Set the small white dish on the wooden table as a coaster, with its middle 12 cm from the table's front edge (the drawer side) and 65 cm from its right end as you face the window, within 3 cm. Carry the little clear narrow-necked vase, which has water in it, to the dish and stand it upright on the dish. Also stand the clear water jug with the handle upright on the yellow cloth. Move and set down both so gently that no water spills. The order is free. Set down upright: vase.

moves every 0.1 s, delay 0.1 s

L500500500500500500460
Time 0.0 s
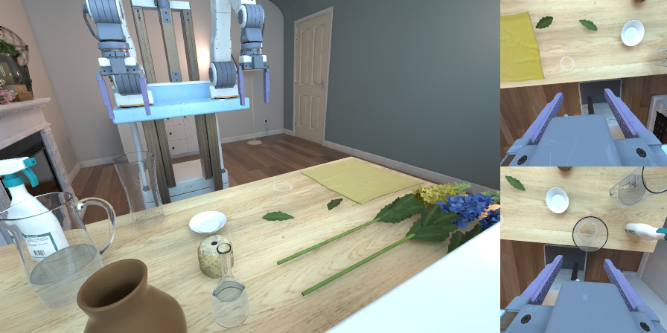C521 R414523410500600500410500456080e392415465 L502523451500600500410500456080e476416504

L500504496500500500460
L499509490500500500460
L498520479499502502478
L497531467499504505500
L496542456498507510500
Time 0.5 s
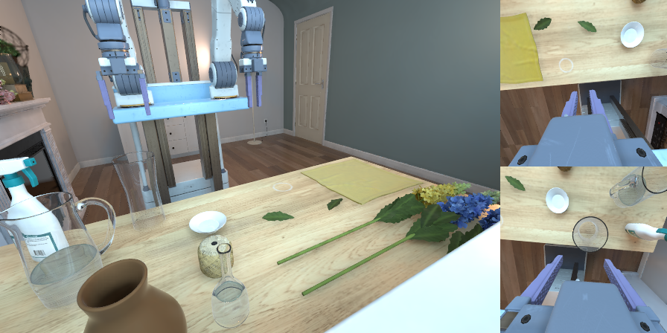C521 R414523410500600500410500456080e392415465 L501526448499600500410499457022e477416501

L495548449497509514500
L494551446495512517500
L493552444494513519500
L492552444494514520500
L492552444494514521500
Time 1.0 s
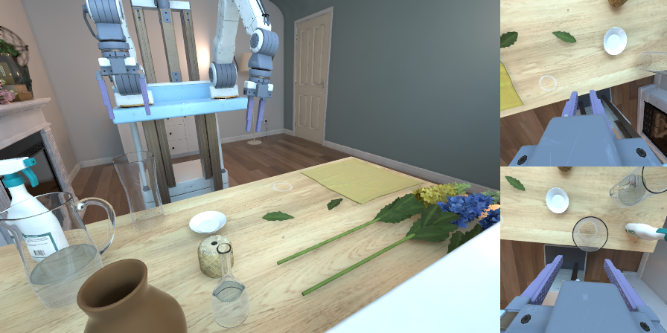C521 R414523410500600500410500456080e392415465 L498544429480598498407480469022e488427478

L492552445494514521500
L491552445494514522500
L490552446494514522500
L489553446493514521500
L488552449494514520500
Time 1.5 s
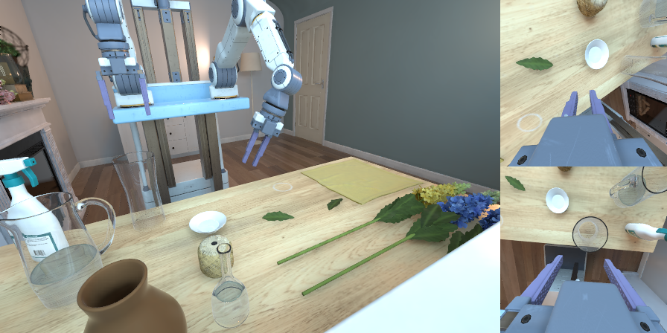C521 R414523410500600500410500456080e392415465 L494564408453588500412454488022e500453456

L487551453494512518500
L484550459495511516500
L479550468496508512500
L476547476497505509500
L475539486
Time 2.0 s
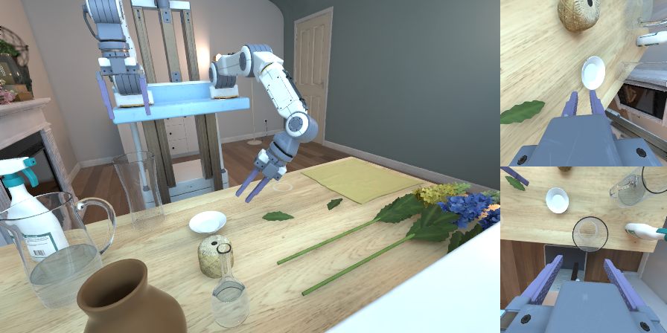C521 R414523410500600500410500456080e392415465 L488584392436576504424435503022e504490444

L479528493
L487516497
hold
hold
hold
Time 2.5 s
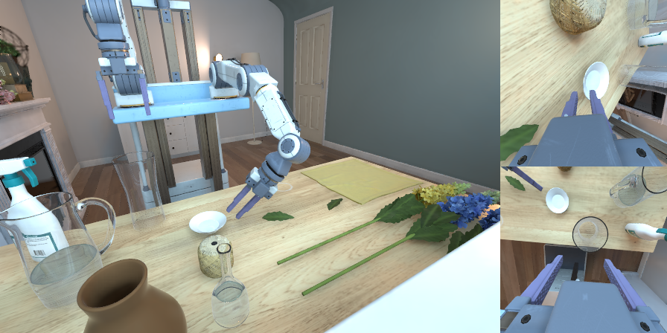C521 R414523410500600500410500456080e392415465 L481592389433574504426433505022e501504443

hold
L495506500
L491511500
L484519501
L482522501
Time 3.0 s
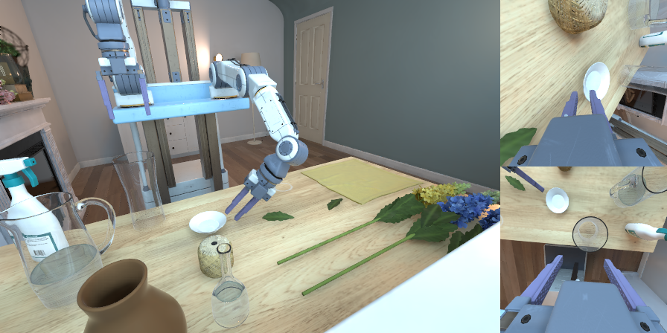C521 R414523410500600500410500456080e392415465 L479595389433574504426433505022e500506443

L482520501
L485516500
hold
hold
hold
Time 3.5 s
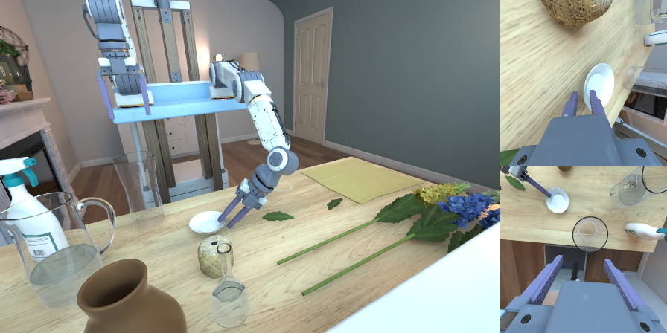C521 R414523410500600500410500456080e392415465 L474601390433574504426433505022e497509442

L499502500500500500478
R500500500
hold
hold
L500499500
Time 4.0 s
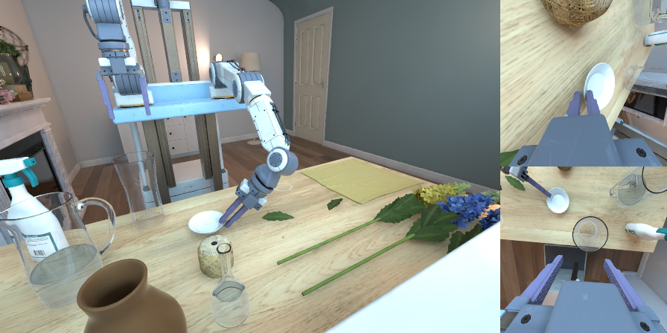C521 R414523410500600500410500456080e392415465 L474601390433574504426433505011e497509442

L500496500
L500489500
L500482500
L500477500
L500478500
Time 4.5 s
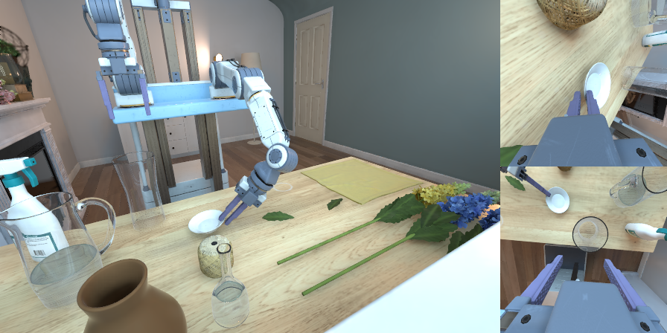C521 R414523410500600500410500456080e392415465 L474598390433574504426433504011e497506442

L499482500
L500488500
L500494501
hold
hold
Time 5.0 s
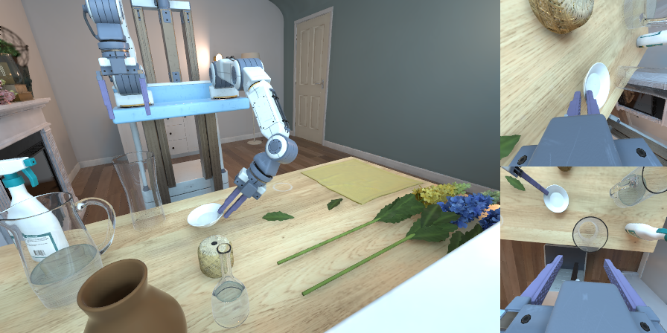C521 R414523410500600500410500456080e392415465 L474592390433574504426433505010e497499441

hold
L501497507
L503495516
L507491531
L510489546
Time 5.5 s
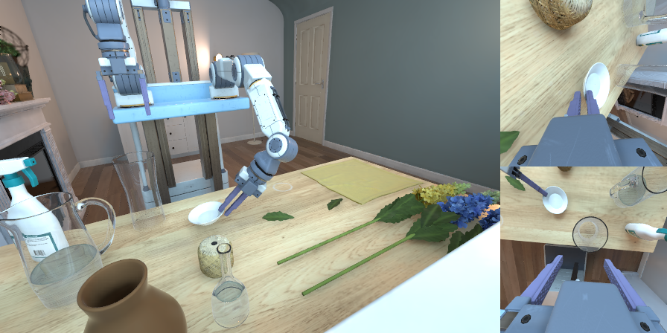C521 R414523410500600500410500456080e392415465 L475592392433574504426433505010e498497441

L513490559
L514494566
L513504564
L511514556
L507524540
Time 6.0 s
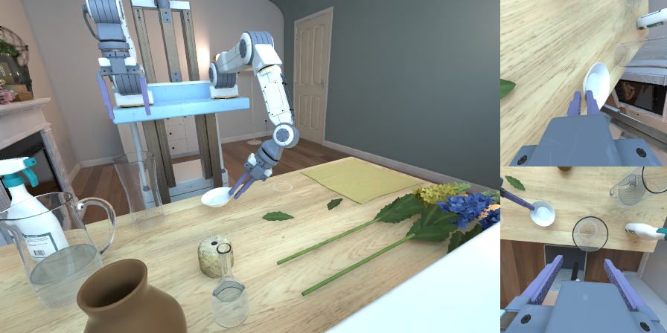C521 R414523410500600500410500456080e392415465 L480590414433574504426433505010e505481446

L505529525
L502527513
L501522506
hold
L501508500
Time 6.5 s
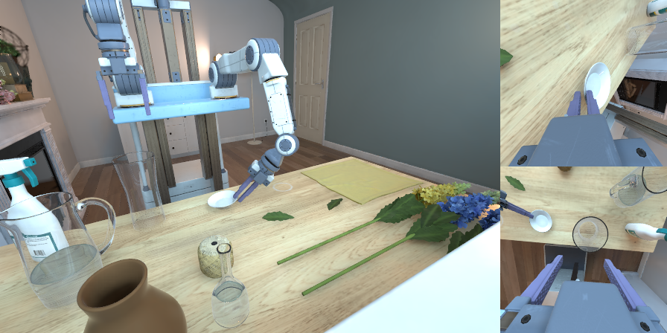C521 R414523410500600500410500456080e392415465 L482599422432574504427432505011e510487448

hold
hold
hold
hold
L499501500500500499510
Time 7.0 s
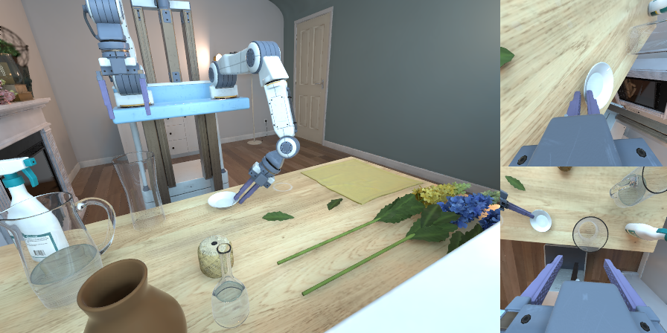C521 R414523410500600500410500456080e392415465 L483600422432574504427432505011e510488448

L499501500500500499509
hold
hold
R500501496500500500464 L503497499500500499500
R500504489 L508492499
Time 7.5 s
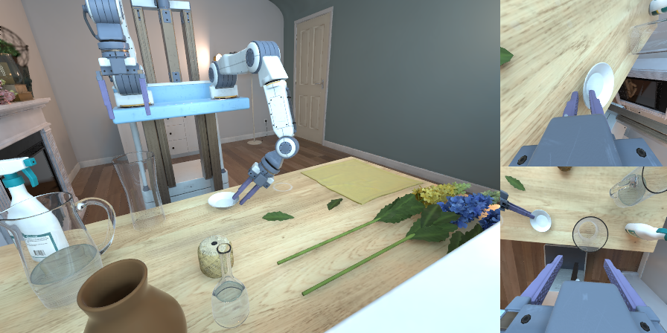C521 R414523410500600500410500456080e392415465 L482601422433574504426433505020e509487447

R499508476500502500500 L515484500
R499513461500505500500 L522476502
R498518448500508501500 L528468510500499499500
R498521439499512501500 L534462522501498497500
R497523434499515502500 L537460536502496493524
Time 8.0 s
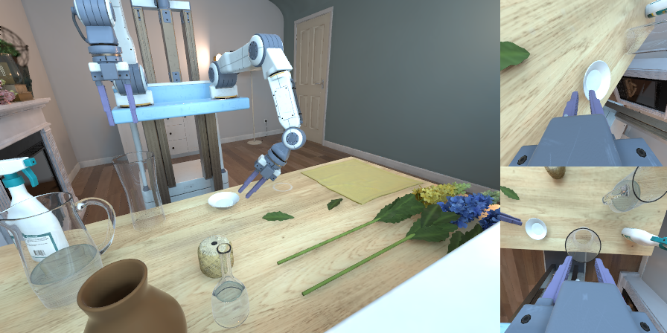C521 R413528396499600501407500462044e395419451 L491592424434575504425434504020e513480451

R497524432499516502500 L537461547502495489500
R497524431499517502500 L535464555503493486500
R497524431499517502500 L534466561503492484500
R497524431498517502500 L532468564504491483500
R497524431498517502500 L531469565504491483500
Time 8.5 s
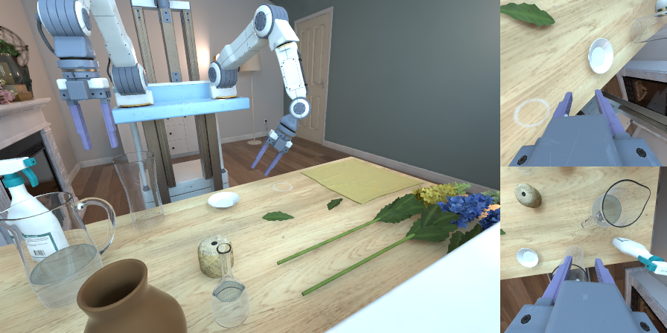C521 R412536373497600501402497481044e398429433 L504579440446584500416446497044e517461462

R497524431498516501500 L531469566504491482500
R497523433499514501500 L530470566504491482500
R498521442499511501500 L530470567504491482500
R498516454 L530470567504491482500
R499511469 L530470568504491482500
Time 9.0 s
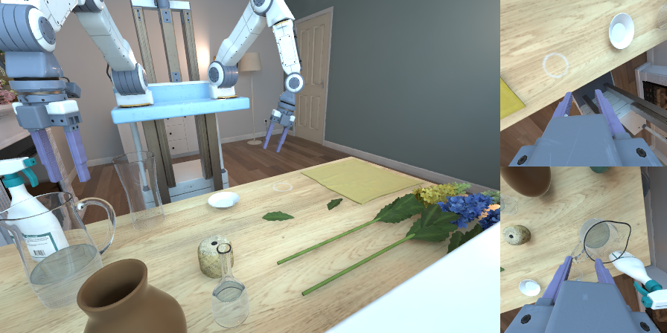C521 R409545348495600501400495500044e399447414 L517567465467594498407467484044e517441481

R499506482 L530470568504491482500
L530470568504491482500
R500501497 L530470568504491483500
L529470567504492485500
L528470565504494487500
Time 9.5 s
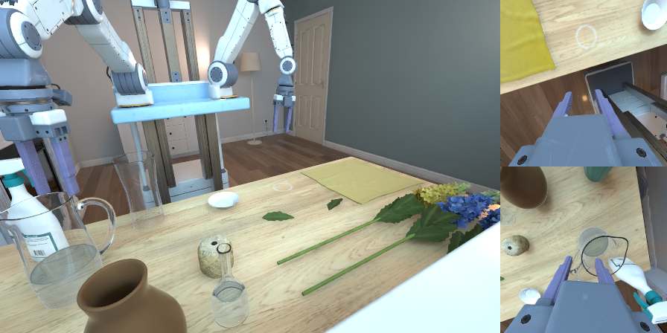C521 R409547342495600500400495502044e400455408 L529556490489599498405489472044e509427501

L525473558503496491500
L520478547502497494500
L513485533
L508492519
hold
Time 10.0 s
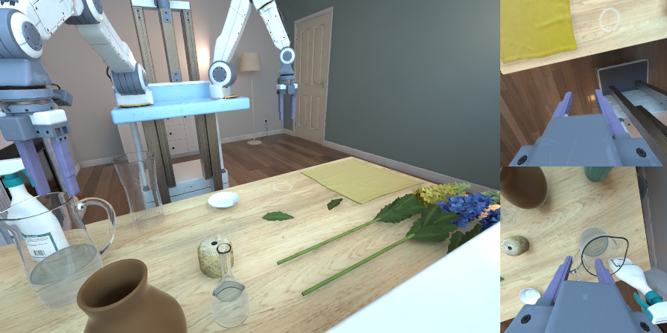C521 R409547342495600500400495502044e400455408 L538547508500600499406499467044e501421514

L502499504
hold
hold
hold
R500506500
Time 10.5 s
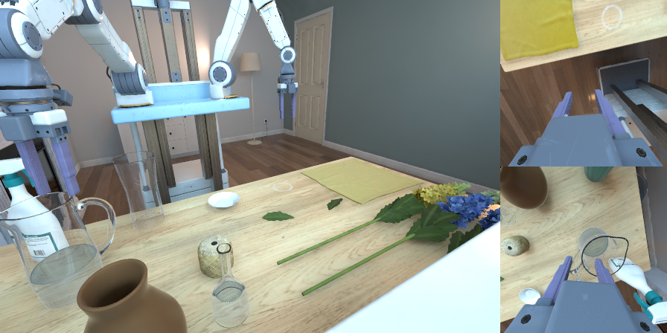C521 R409547342495600500400495501044e400455408 L539547510500600500406500467044e500420515

R500513500500501500500
R500524500
R500532499
R500536499
R500535500
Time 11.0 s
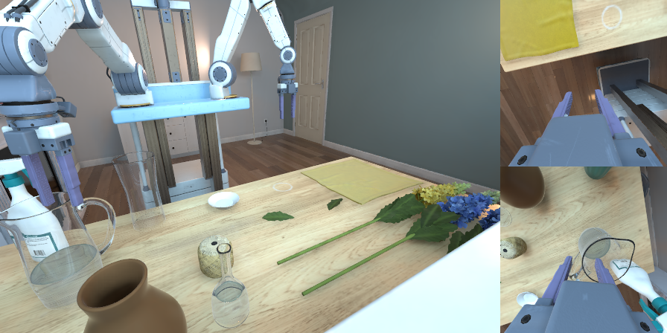C521 R409554342495600500400495502044e400457407 L539547510500600500406500467044e500420515

R500529500
R500521500
R500513500
hold
hold
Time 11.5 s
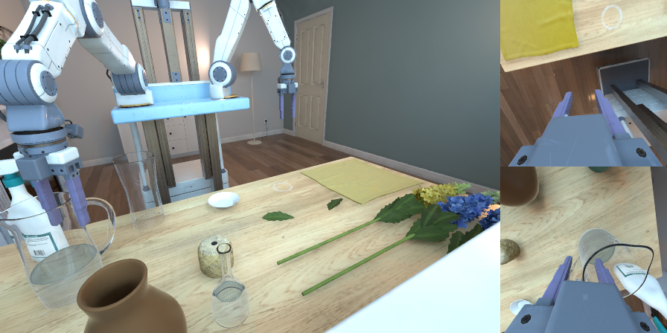C521 R409563342495600500400495502044e400463404 L539547510500600500406500467044e500420515

R500501500500500500460
R500500500500500500460
R500500500500500500470
hold
hold
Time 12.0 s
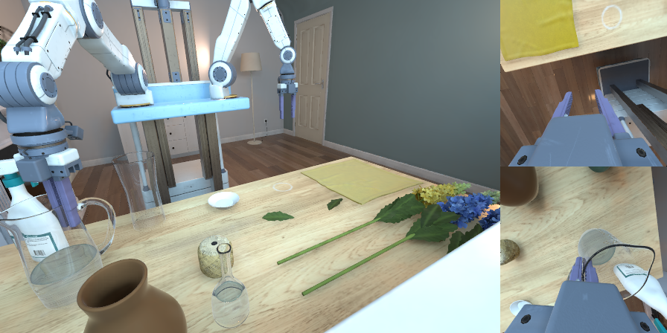C521 R409564342495600500400495502005e400463404 L539547510500600500406500467044e500420515

R501497500
R501494500
R501489500
R501483500
R500475500
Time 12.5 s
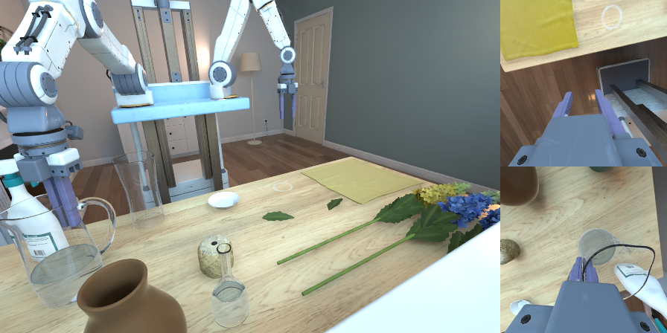C521 R409564342496600501400496502005e400463404 L539547509500600500406500467044e500420515

R498471499
R499473500
R500474500
R500480500
hold
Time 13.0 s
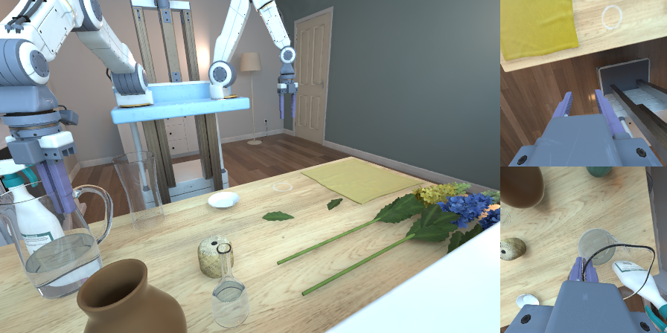C521 R409555342497600500400497502005e400459406 L539547509500600500406500467044e500420515

hold
hold
R499494501500500503500
hold
hold
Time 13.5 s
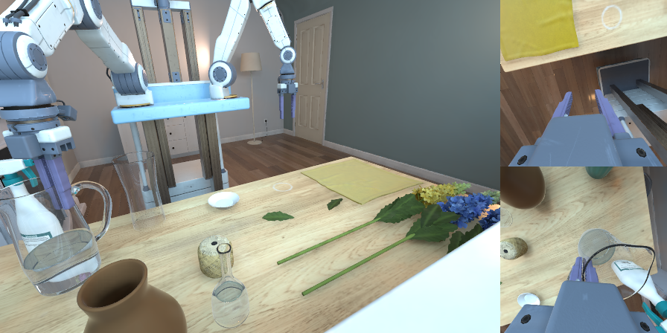C521 R409554342496600500400496502005e400458407 L539547509500600500406500467044e500420515

hold
R504495503
R509495507
R518493514
R527492521500499502500
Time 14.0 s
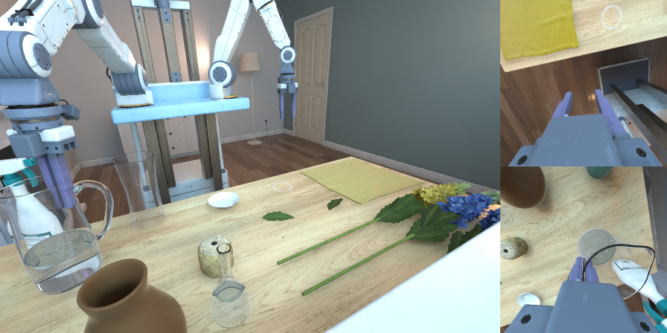C521 R411554343496600500400496503005e401457407 L539547509500600500406500467044e500420515

R537491529501497503500
R545490535501495503500
R552490541501492502500
R555490545500489501500
R556490548500487501500
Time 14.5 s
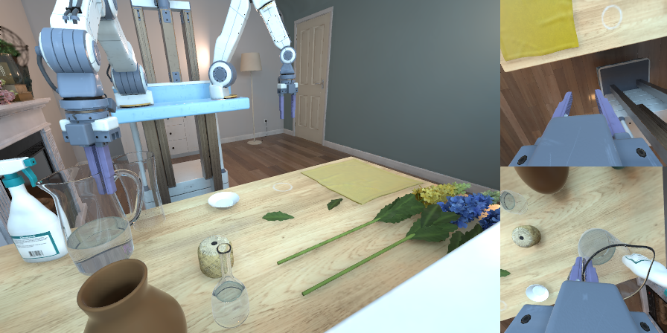C521 R427552353495600500400495497005e408452412 L539547509500600500406500467044e500420515

R555490551501485502500
R554491553501484503500
R552491554501483502500
R550491555500483502500
R548492557500483502500
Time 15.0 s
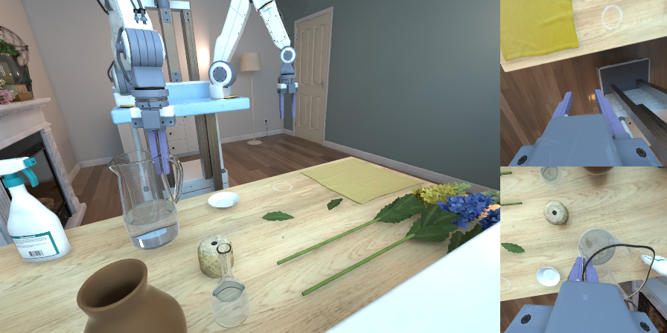C521 R448550371496600499403495477005e419445422 L539547509500600500406500467044e500420515

R547492558500483502500
R546492560500483502500
R545491560500483502500
R545491560500483502500
R544491560500483502500
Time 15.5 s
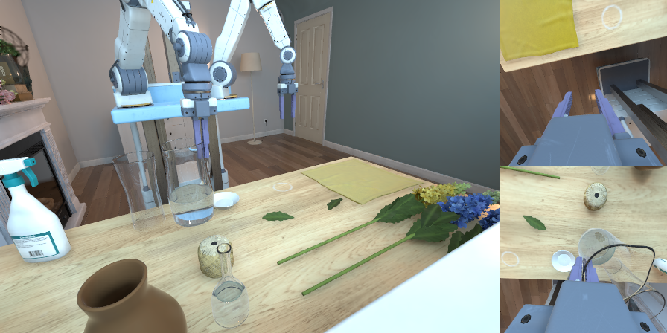C521 R467549393496600499410495456005e428441434 L539547510500600500406500467044e500420515

R544491561500483502500
R543492561500483502500
R544492561499483501500
R544492561499483501500
R543493561499484501500
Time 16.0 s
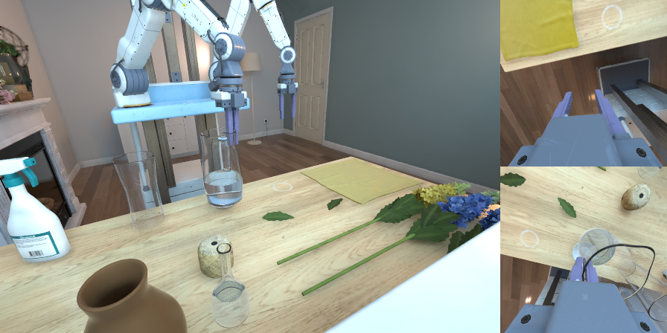C521 R486547415496600498422496437005e437440446 L539547510500600500406500467044e500420515

R543494561499484501500
R543495561499484501500
R543498560499485501500
R542502559499487501500
R538508553499490501500
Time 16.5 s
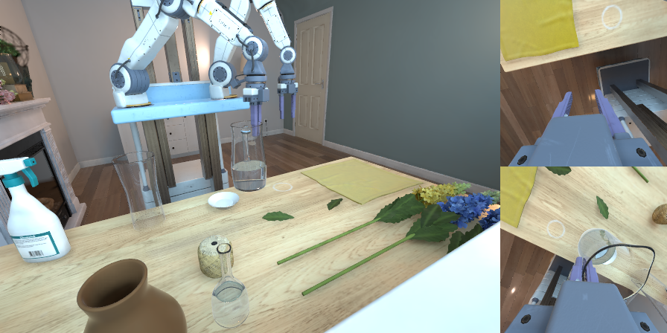C521 R503547437496600498437496422005e446443457 L539547510500600500406500467044e500420515

R533513545499493501500
R525519534
R518523524
R511525515498499501500
R506524508
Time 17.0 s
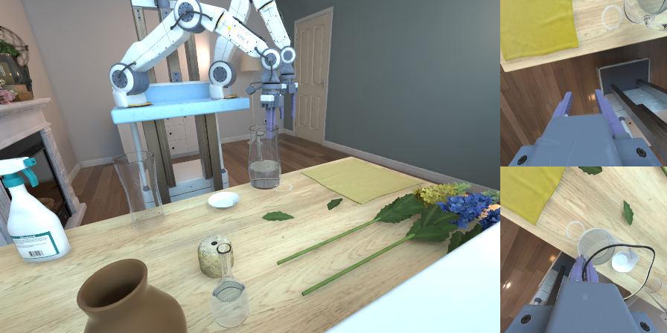C521 R515555451497600498443496418005e455453464 L539547510500600500406500467044e500420515

R501518503
R500513501
R499508500
R499506500
hold
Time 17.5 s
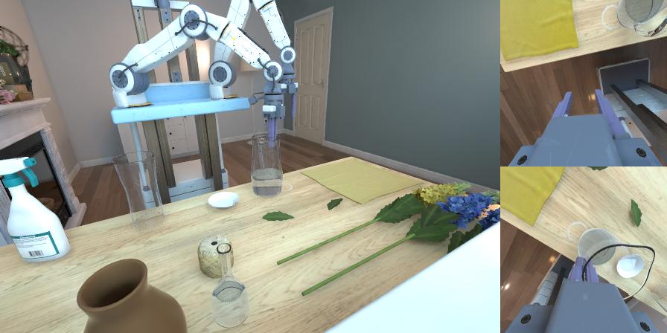C521 R516563453497600497444496417005e458458465 L539547510500600500406500467044e500420515

R500499500498500501500
R499497500
hold
hold
R499501499499500499538
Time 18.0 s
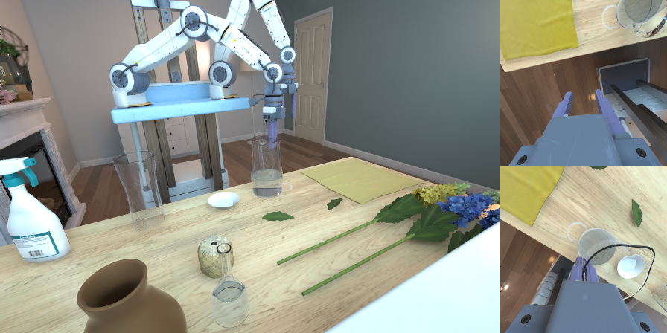C521 R516564453497600497444496418005e458459465 L539547510500600500406500467044e501420515

hold
hold
hold
R499500501
R499493501
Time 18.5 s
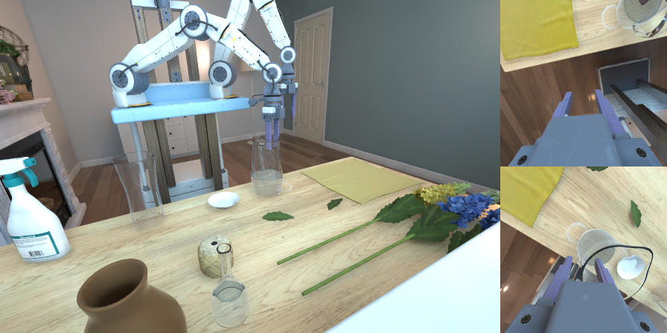C521 R516564452498600496444495418043e458458466 L539547510500600500406500467044e501420515

R499484501
R500471500
R499460500
R496454499
R489452497 L499499499
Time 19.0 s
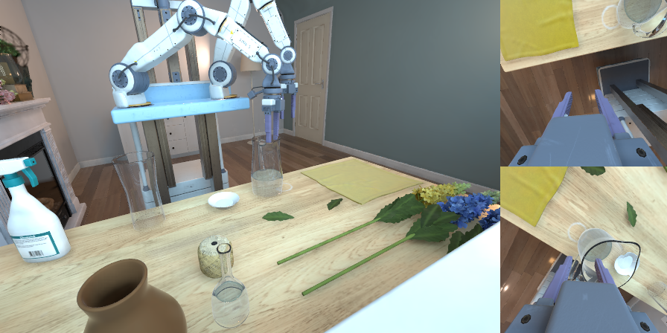C521 R516555453498600496444495418043e456455466 L539547510500600500406500467044e501420515

R474456493 L496498493
R458462489501500500537 L492498485
R442472485 L485496471
R432483483 L479495458500499499500
R426495482501500500500 L473495447501498499500
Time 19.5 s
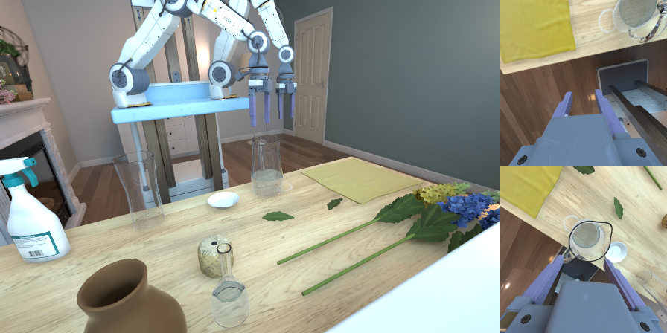C521 R503540450498600497443496418080e445440466 L536546505500600500406500467044e499420513

R424503481502500500500 L470495440501497499500
R424508481 L468496437500497499500
R424510481502500500500 L467496436500497499500
R424510481 L467495436500497499500
R424511481501500499500 L467494435500496499500
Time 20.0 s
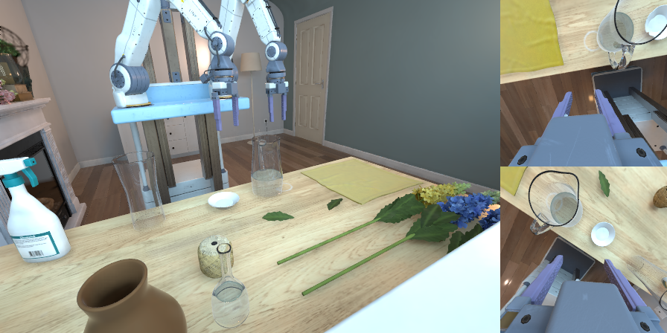C521 R475542444499600499444499417080e428427463 L524544483502600502407502464044e491418505

R426511481 L467493435500496499500
R429511482 L467493435499496499500
R441509486 L467496435499496499500
R455507489 L467500435500496499500
R472504494 L468506437500497500500
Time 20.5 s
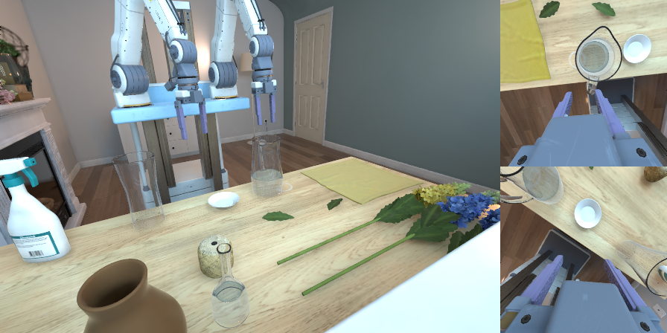C521 R447546438501600500444500417080e413421460 L509542456504600502409505458044e484420493

L471510441500498500500
R494501499 L476512452
L483511463499499500500
L489508478
hold
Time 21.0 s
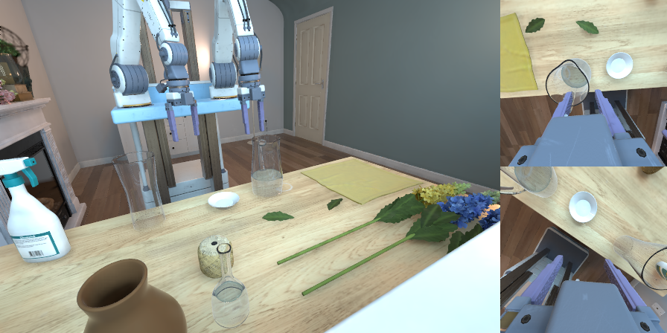C521 R443547437500600499444500417080e412420460 L500546440505600503410505457044e482424482

L498502495
hold
L500500499
hold
L500501500
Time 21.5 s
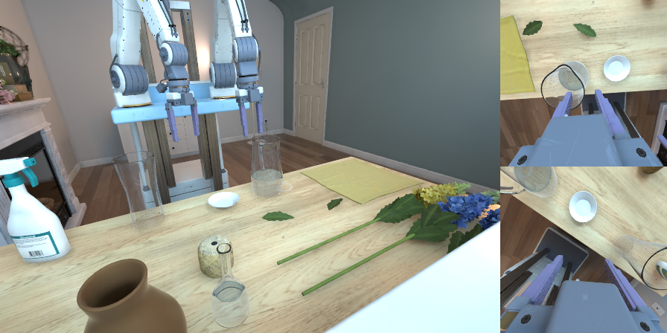C521 R443547437500600499444500417080e412420460 L499547438505600502410505456044e482425480

L500506501
L500513502
L501523502
L501532502
L501536501
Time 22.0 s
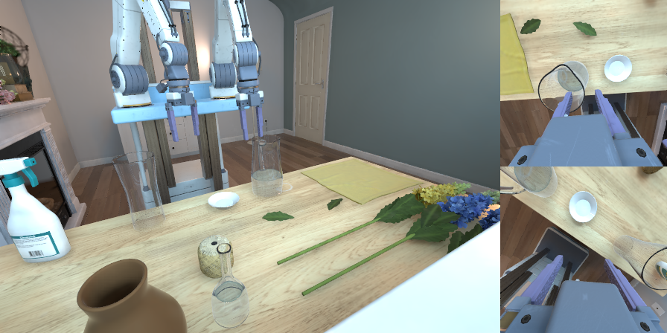C521 R443547437500600499444500417080e412420460 L499551438505600502410505456044e483426478

L500535501
L500529501
L500522501
hold
L500507500
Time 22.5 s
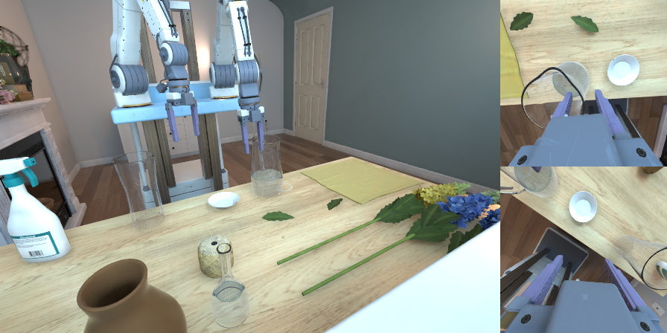C521 R443547437500600499444500417080e412420460 L499563439504600502410505456044e486434469

hold
L499501500500500500460
L500500500500500500460
L500500500500500500471
hold
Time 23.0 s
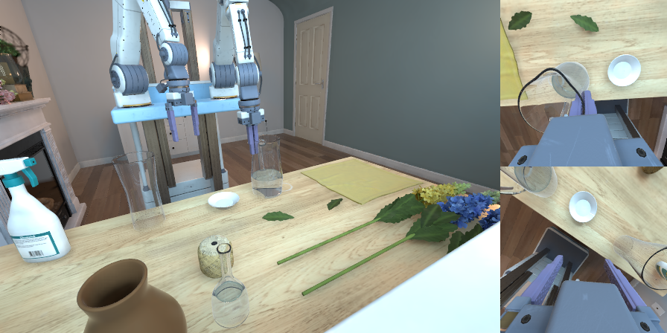C521 R443547437500600499444500417080e412420460 L499564439504600502410505457004e486434468

L499499500
L500497500
L500494500
L500488500
L499482500
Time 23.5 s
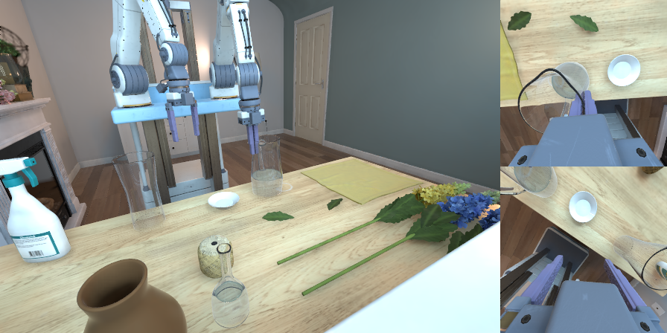C521 R443547437500600500444500417080e412420460 L499564439504600502410504457004e486434468

L500476500
L501473501
L501475500
L500475500
L500481500
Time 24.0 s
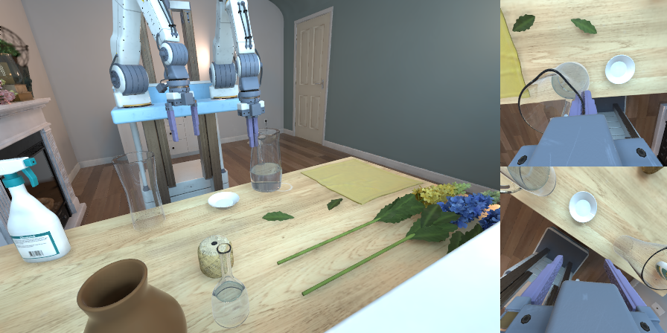C521 R443547437500600499444500417080e412420460 L499556439503600501410503456004e485430473

hold
hold
hold
L500495501502500498500
hold
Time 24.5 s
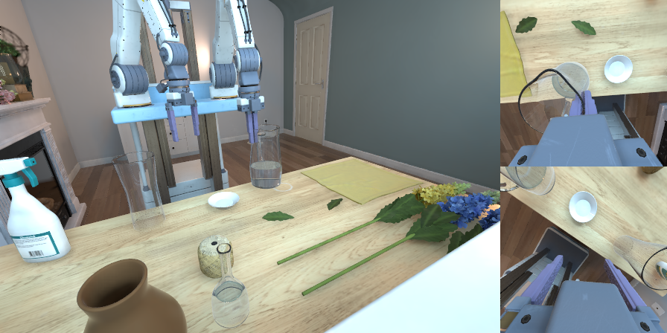C521 R443547437500600499444500417080e412420460 L499554438503600501410503456004e484428476

L500495501502500497500
hold
L501496501
L500496500502500498500
hold
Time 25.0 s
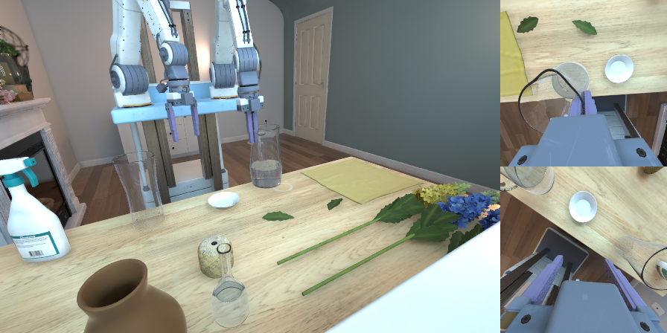C521 R443547437500600499444500417080e412420460 L499553439504600502410504456004e484428476

hold
hold
L506495502
L512494504
L522493507
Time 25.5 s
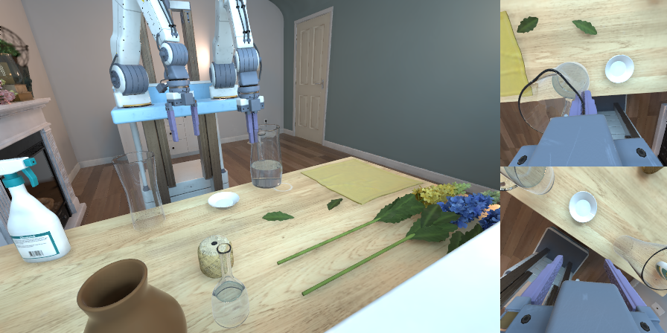C521 R443547437500600499444500417080e412420460 L500554439504600502410505456004e484428475

L531492510
L543490513
L553488515
L561487518
L566486519
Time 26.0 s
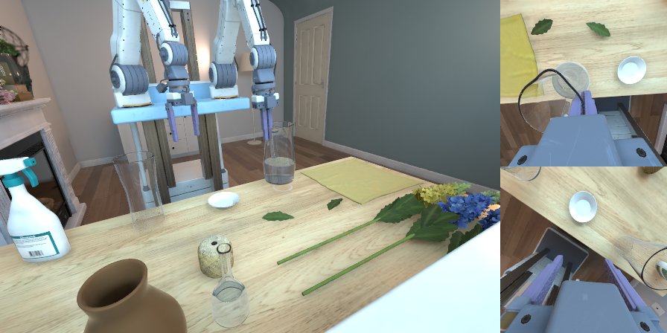C521 R443547437500600499444500417080e412420460 L514552442504600502410505456004e490428478

L569486520
L571486520
L571487520
L572487521
L571488521
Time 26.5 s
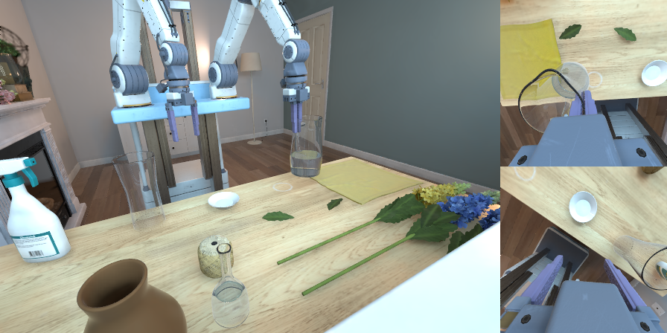C521 R443547437500600499444500417080e412420460 L540548448503600502410504456004e502430482

L572489521
L572491521
L572493521
L571496520
L568500519
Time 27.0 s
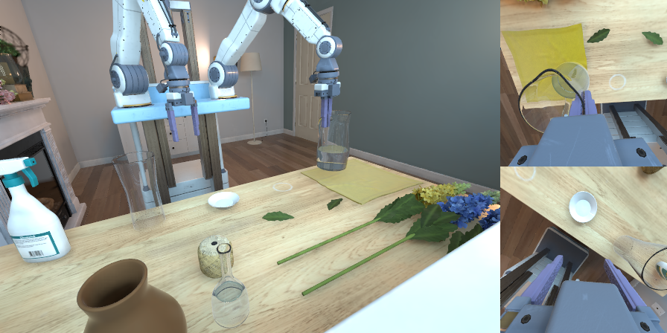C521 R443547437500600499444500417080e412420460 L570547455503600503410504456004e519439486

L561505517
L552511515
L540517511
L529521508
L518523505
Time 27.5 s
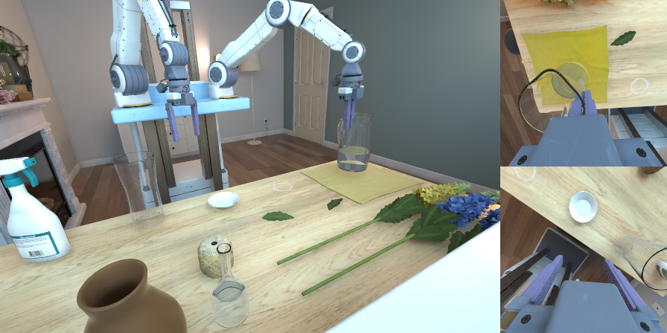C521 R443547437500600499444500417080e412420460 L588552459504600502410504456004e529449487

L510522502
L505517501
L502512501
L501507500
L500505500
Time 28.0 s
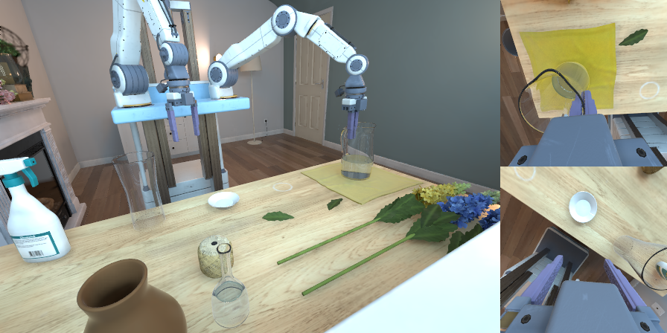C521 R443547437500600499444500417080e412420460 L592561460504600502410504456004e534457487

hold
hold
L500497501
hold
hold
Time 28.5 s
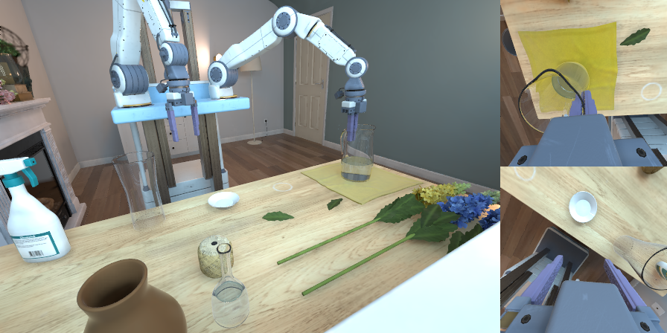C521 R443547437500600499444500417080e412420460 L592563460504600502410505456004e534458486

L501501501500500500540
hold
hold
hold
R502500495501500500470 L499498500
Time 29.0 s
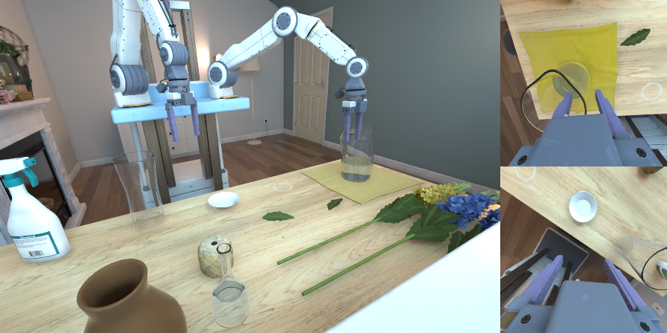C521 R443547437500600499444500417080e412420460 L592563460504600502410505456044e535458486

R505501487 L499490500
R511503472499501499500 L499478500
R517506456498502497500 L499466500
R524508442495503495500 L497453499
R528509432493505492500 L494442497499500501500
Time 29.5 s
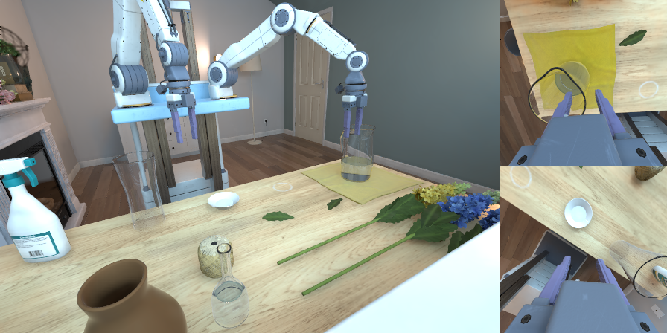C521 R446548429501600499443500418050e414422456 L592556460504600502410505456044e533456487

R530509426490507490500 L488435494499500502500
R531509424488509489500 L481433491498500504500
R532509423488509488500 L477440489498500504536
R532508422487510487500 L479452490
R532508422487510487500 L484468492
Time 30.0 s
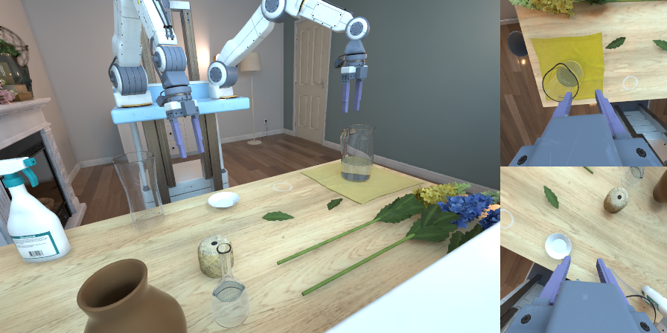C521 R457551401513598486435497424050e419429443 L586533458502600500410502456059e526444489

R531507422487510486500 L491482496
R531507422487509487500 L495492498500500501500
R530506421487509486500
R531506421487509487500
R530506422487510487500 L500499500
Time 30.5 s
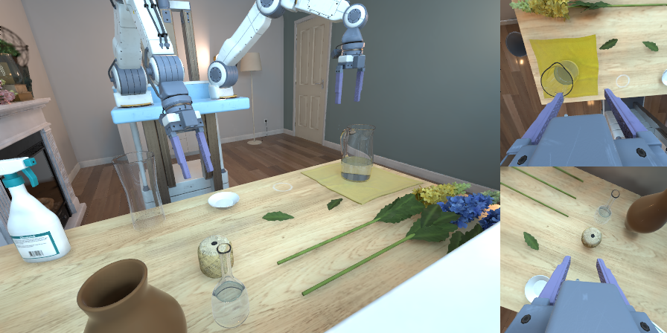C521 R467554371525591467426497433050e422439431 L583527456500600500410500456080e522440490

R531507423487510487500
R532508424487510487500
R533509425489508488500
R533510428491507490500
R530510436493505493500
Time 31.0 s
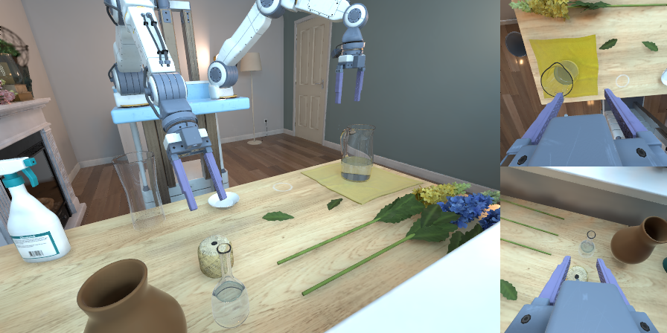C521 R478558341533580450418499443050e426455419 L583526456500600500410500456080e522440490

R524509450
R517506466
hold
R505501492499500499500 L500500500
hold
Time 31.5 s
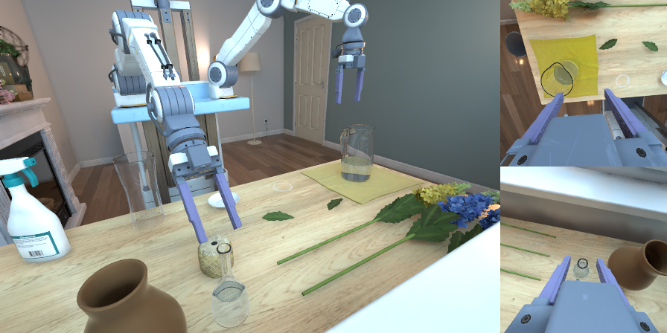C521 R485561325535576445416500446050e429472412 L583527456500600500410500456080e522440490

hold
hold
hold
R501505498
R503511496
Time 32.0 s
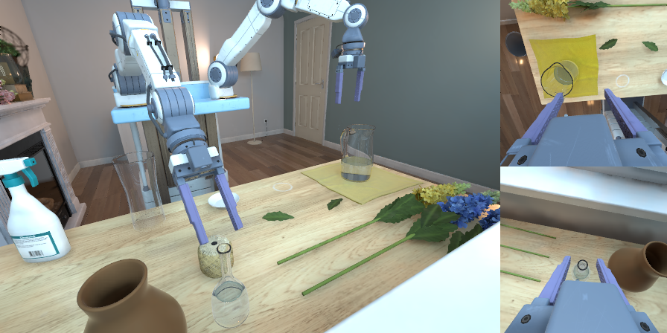C521 R485561324535575445416500446050e429473412 L583527456500600500410500456080e522440490

R505521494
R506528492
R507531491
R507530491
R505525493
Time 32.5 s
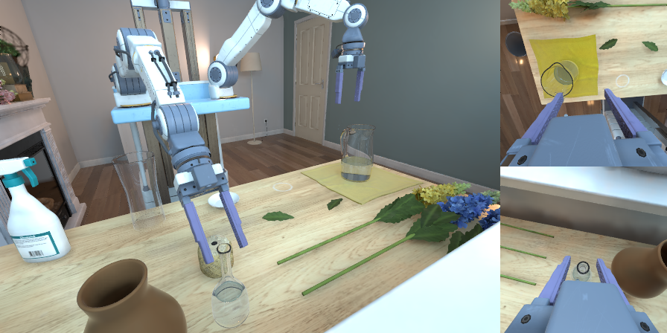C521 R487569321535576445416500446050e430481410 L583527456500600500410500456080e522440490

R504518495
R502511497
hold
hold
R500501500500500500460
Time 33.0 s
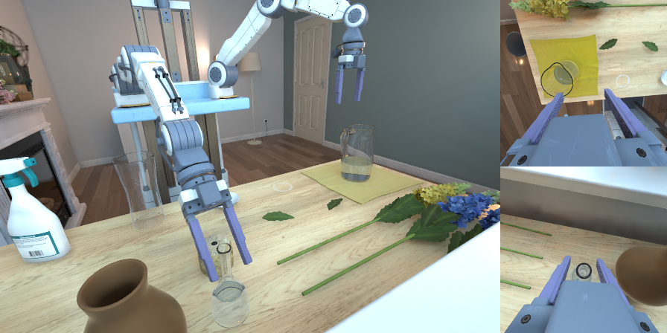C521 R488575320535576445416500446050e431491409 L583527456500600500410500456080e522440490

R500500500500500500460
R500500500500500500470
hold
hold
R500497500
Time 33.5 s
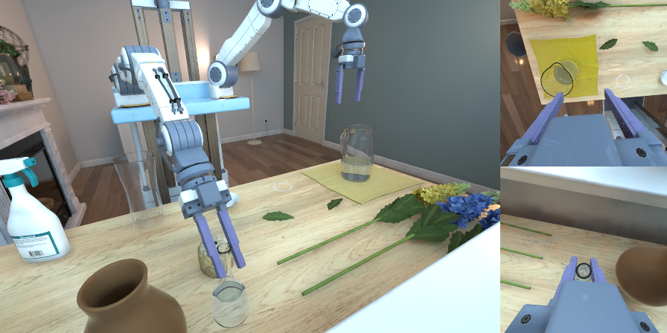C521 R488575320536576445416500446024e431491409 L583527456500600500410500456080e522440490

R500494500
R500489500
R500483499
R500478499
R500476500
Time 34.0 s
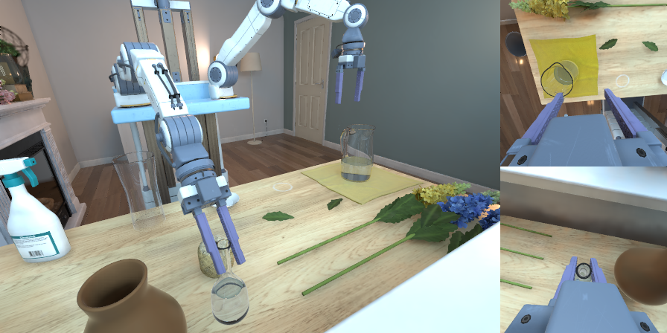C521 R488572320535576445416500446024e431489409 L583527456500600500410500456080e522440490

R500478500
R500481500
hold
R500493500
hold
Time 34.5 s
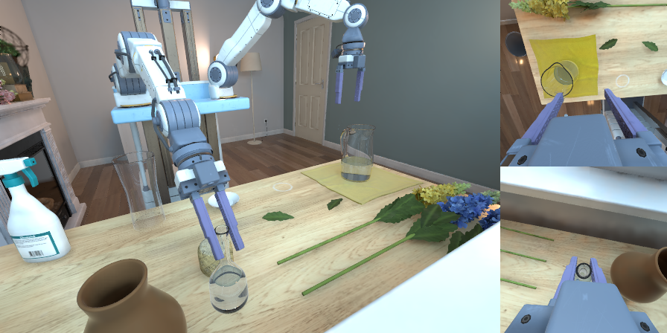C521 R488565320535576445416500446024e430483410 L583527456500600500410500456080e522440490

hold
hold
hold
R504498504500499500500
R509497508500498500500
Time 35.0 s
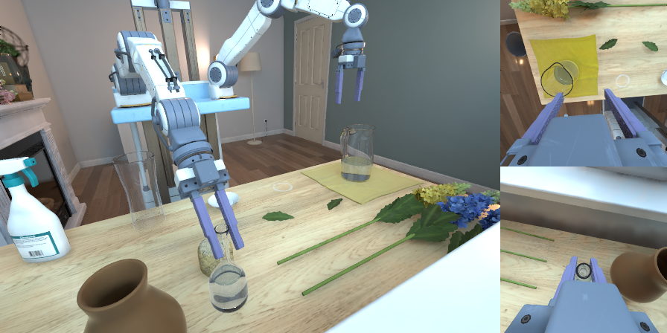C521 R488565320535576445416500446024e430483410 L583527456500600500410500456080e522440490

R517496516500497500500
R525495523500495500500
R531493534500493500500
R535492544500492500500
R533492554500491500500
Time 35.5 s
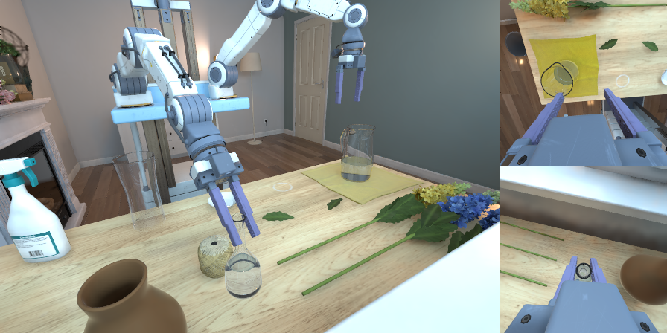C521 R496564327539575447419500441024e433481412 L583527456500600500410500456080e522440490

R527491559500491500500
R516492564500491500500
R505492566500491500500
R493493568501492500500
R484493568501493501500
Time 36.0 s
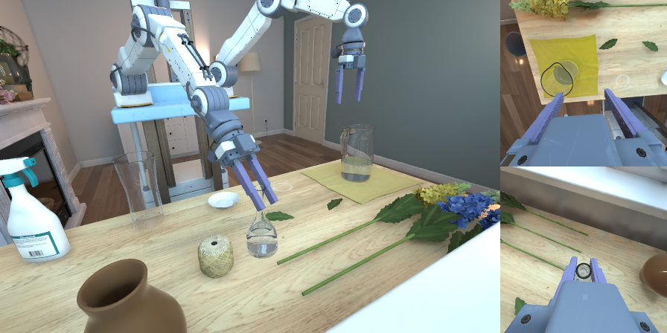C521 R505561349545575451426500432024e438468421 L583527456500600500410500456080e522440490

R477493568501494501500
R473493567500494501500
R470494566500494500500
R468495565500492500500
R468498565501487500500
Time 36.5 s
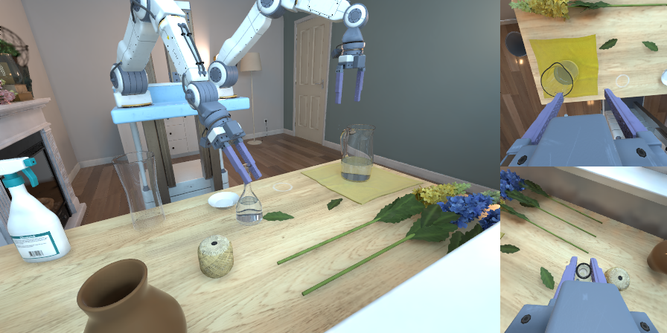C521 R497559375548575455432500427024e436451431 L583527456500600500410500456080e522440490

R469502565501481500500
R469506565501477500500
R470509565501474500500
R470511563501473501500
R471512560500474501500
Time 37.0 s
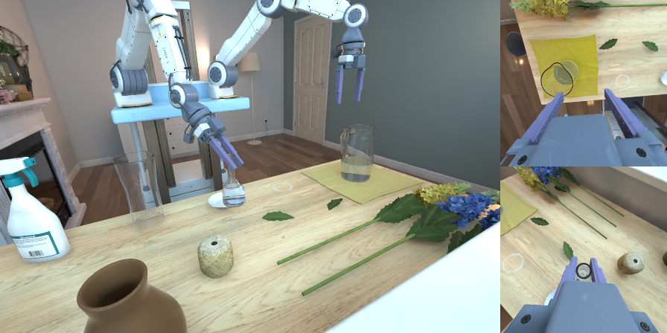C521 R487560399558575469453500412024e432443436 L583527456500600500410500456080e522440490

R473512553500477500500
R476512545500481500500
R481509535500487500500
R486507525500491500500
R492504515
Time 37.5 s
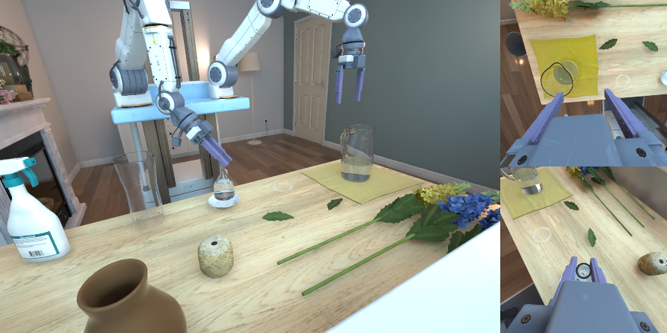C521 R478564418564575485477500403024e431443434 L583527456500600500410500456080e522440490

R496502508
hold
hold
hold
hold
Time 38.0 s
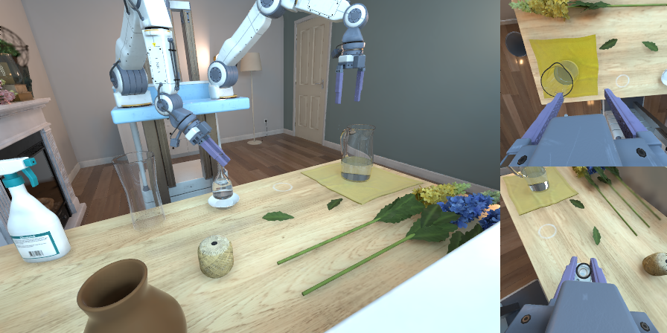C521 R477565421565575487480500402024e431444434 L583527456500600500410500456080e522440490

R500503500
R500507500
R500513500
R500517500
R500517500
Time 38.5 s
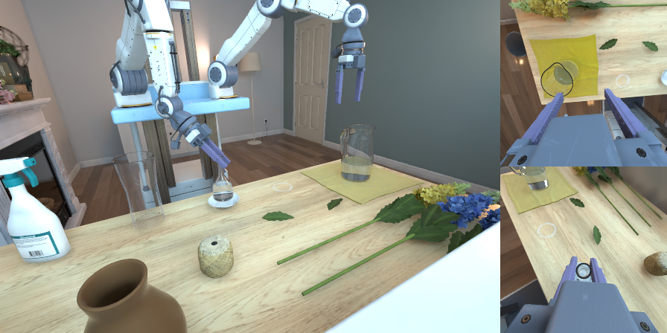C521 R477568421565575487480500402024e432446433 L583527456500600500410500456080e522440490

R499514500
R499511500
R500508500
R500505500
hold
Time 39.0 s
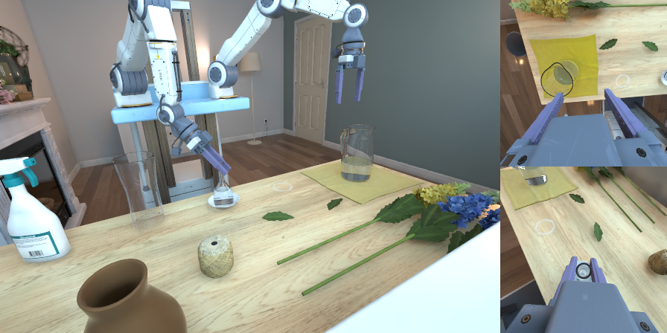C521 R477573421565575487480500402024e435451430 L583527456500600500410500456080e522440490

R499501500500500501500
hold
hold
hold
R500501500500500500525
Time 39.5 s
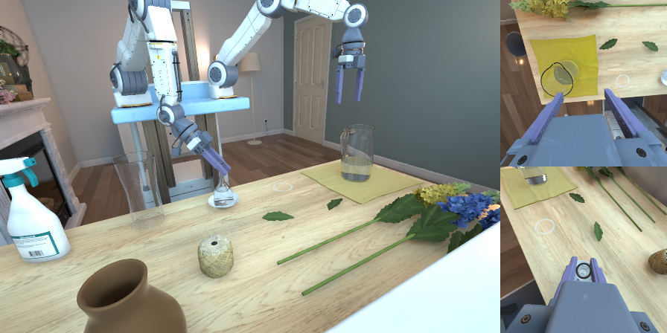C521 R477573421564575487480500402024e435451430 L583527456500600500410500456080e522440490

hold
hold
hold
hold
R496495501
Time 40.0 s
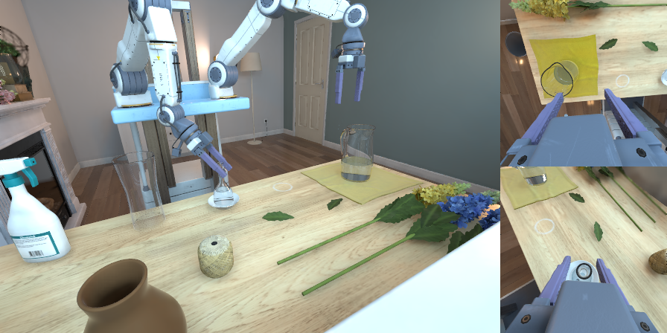C521 R477573421564575487480500402049e435452430 L583527456500600500410500456080e522440490

R491490502
R485482502
R481476503
R478471502
R478466501
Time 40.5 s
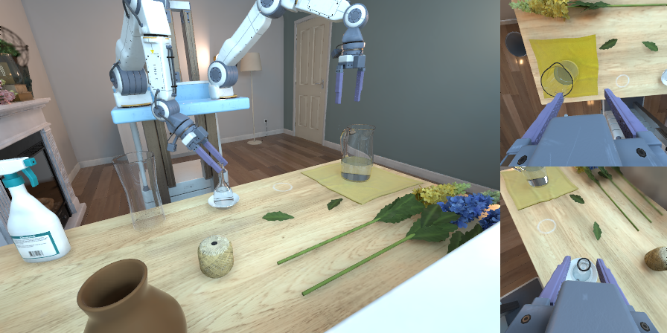C521 R473568421564575487480500402049e432448430 L583527456500600500410500456080e522440490

R485460496
R495454490500500500531
R505450485
R512451482
R513458483
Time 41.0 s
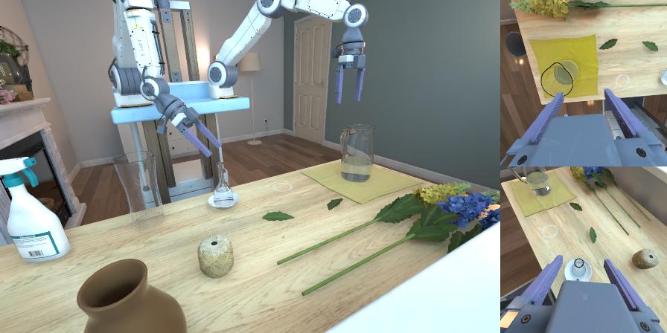C521 R470550418564575487480500402080e418431440 L583527456500600500410500456080e522440490

R512469485
R508481490
hold
R502496498
hold
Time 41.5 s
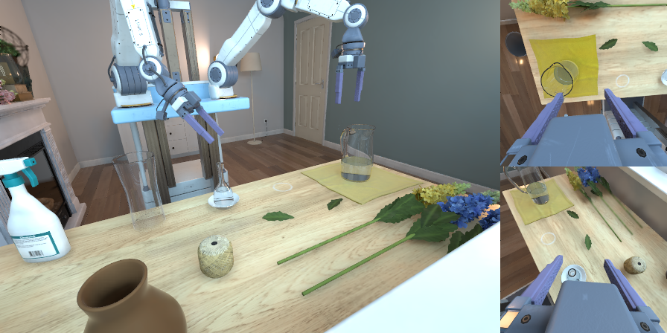C521 R473542414564576487480500402080e414426445 L583527456500600500410500456080e522440490

hold
hold
hold
hold
hold
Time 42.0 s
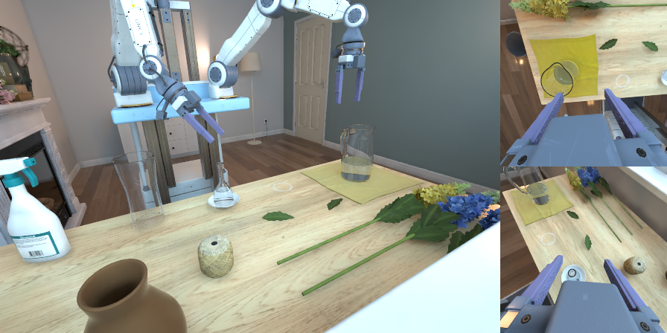C521 R473542414564575487480500402080e414426445 L583527456500600500410500456080e522440490

hold
hold
hold
hold
hold
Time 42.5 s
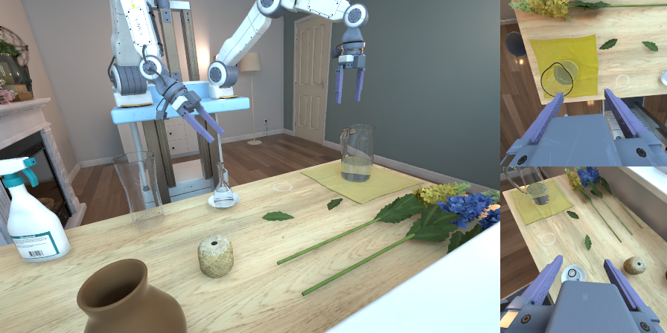C521 R473542414564575487480500402080e414426445 L583527456500600500410500456080e522440490

hold
hold
hold
hold
hold
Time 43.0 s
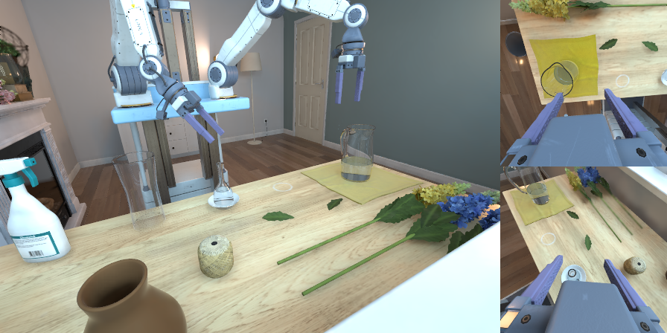C521 R473542414564575487480500402080e414426445 L583527456500600500410500456080e522440490

done
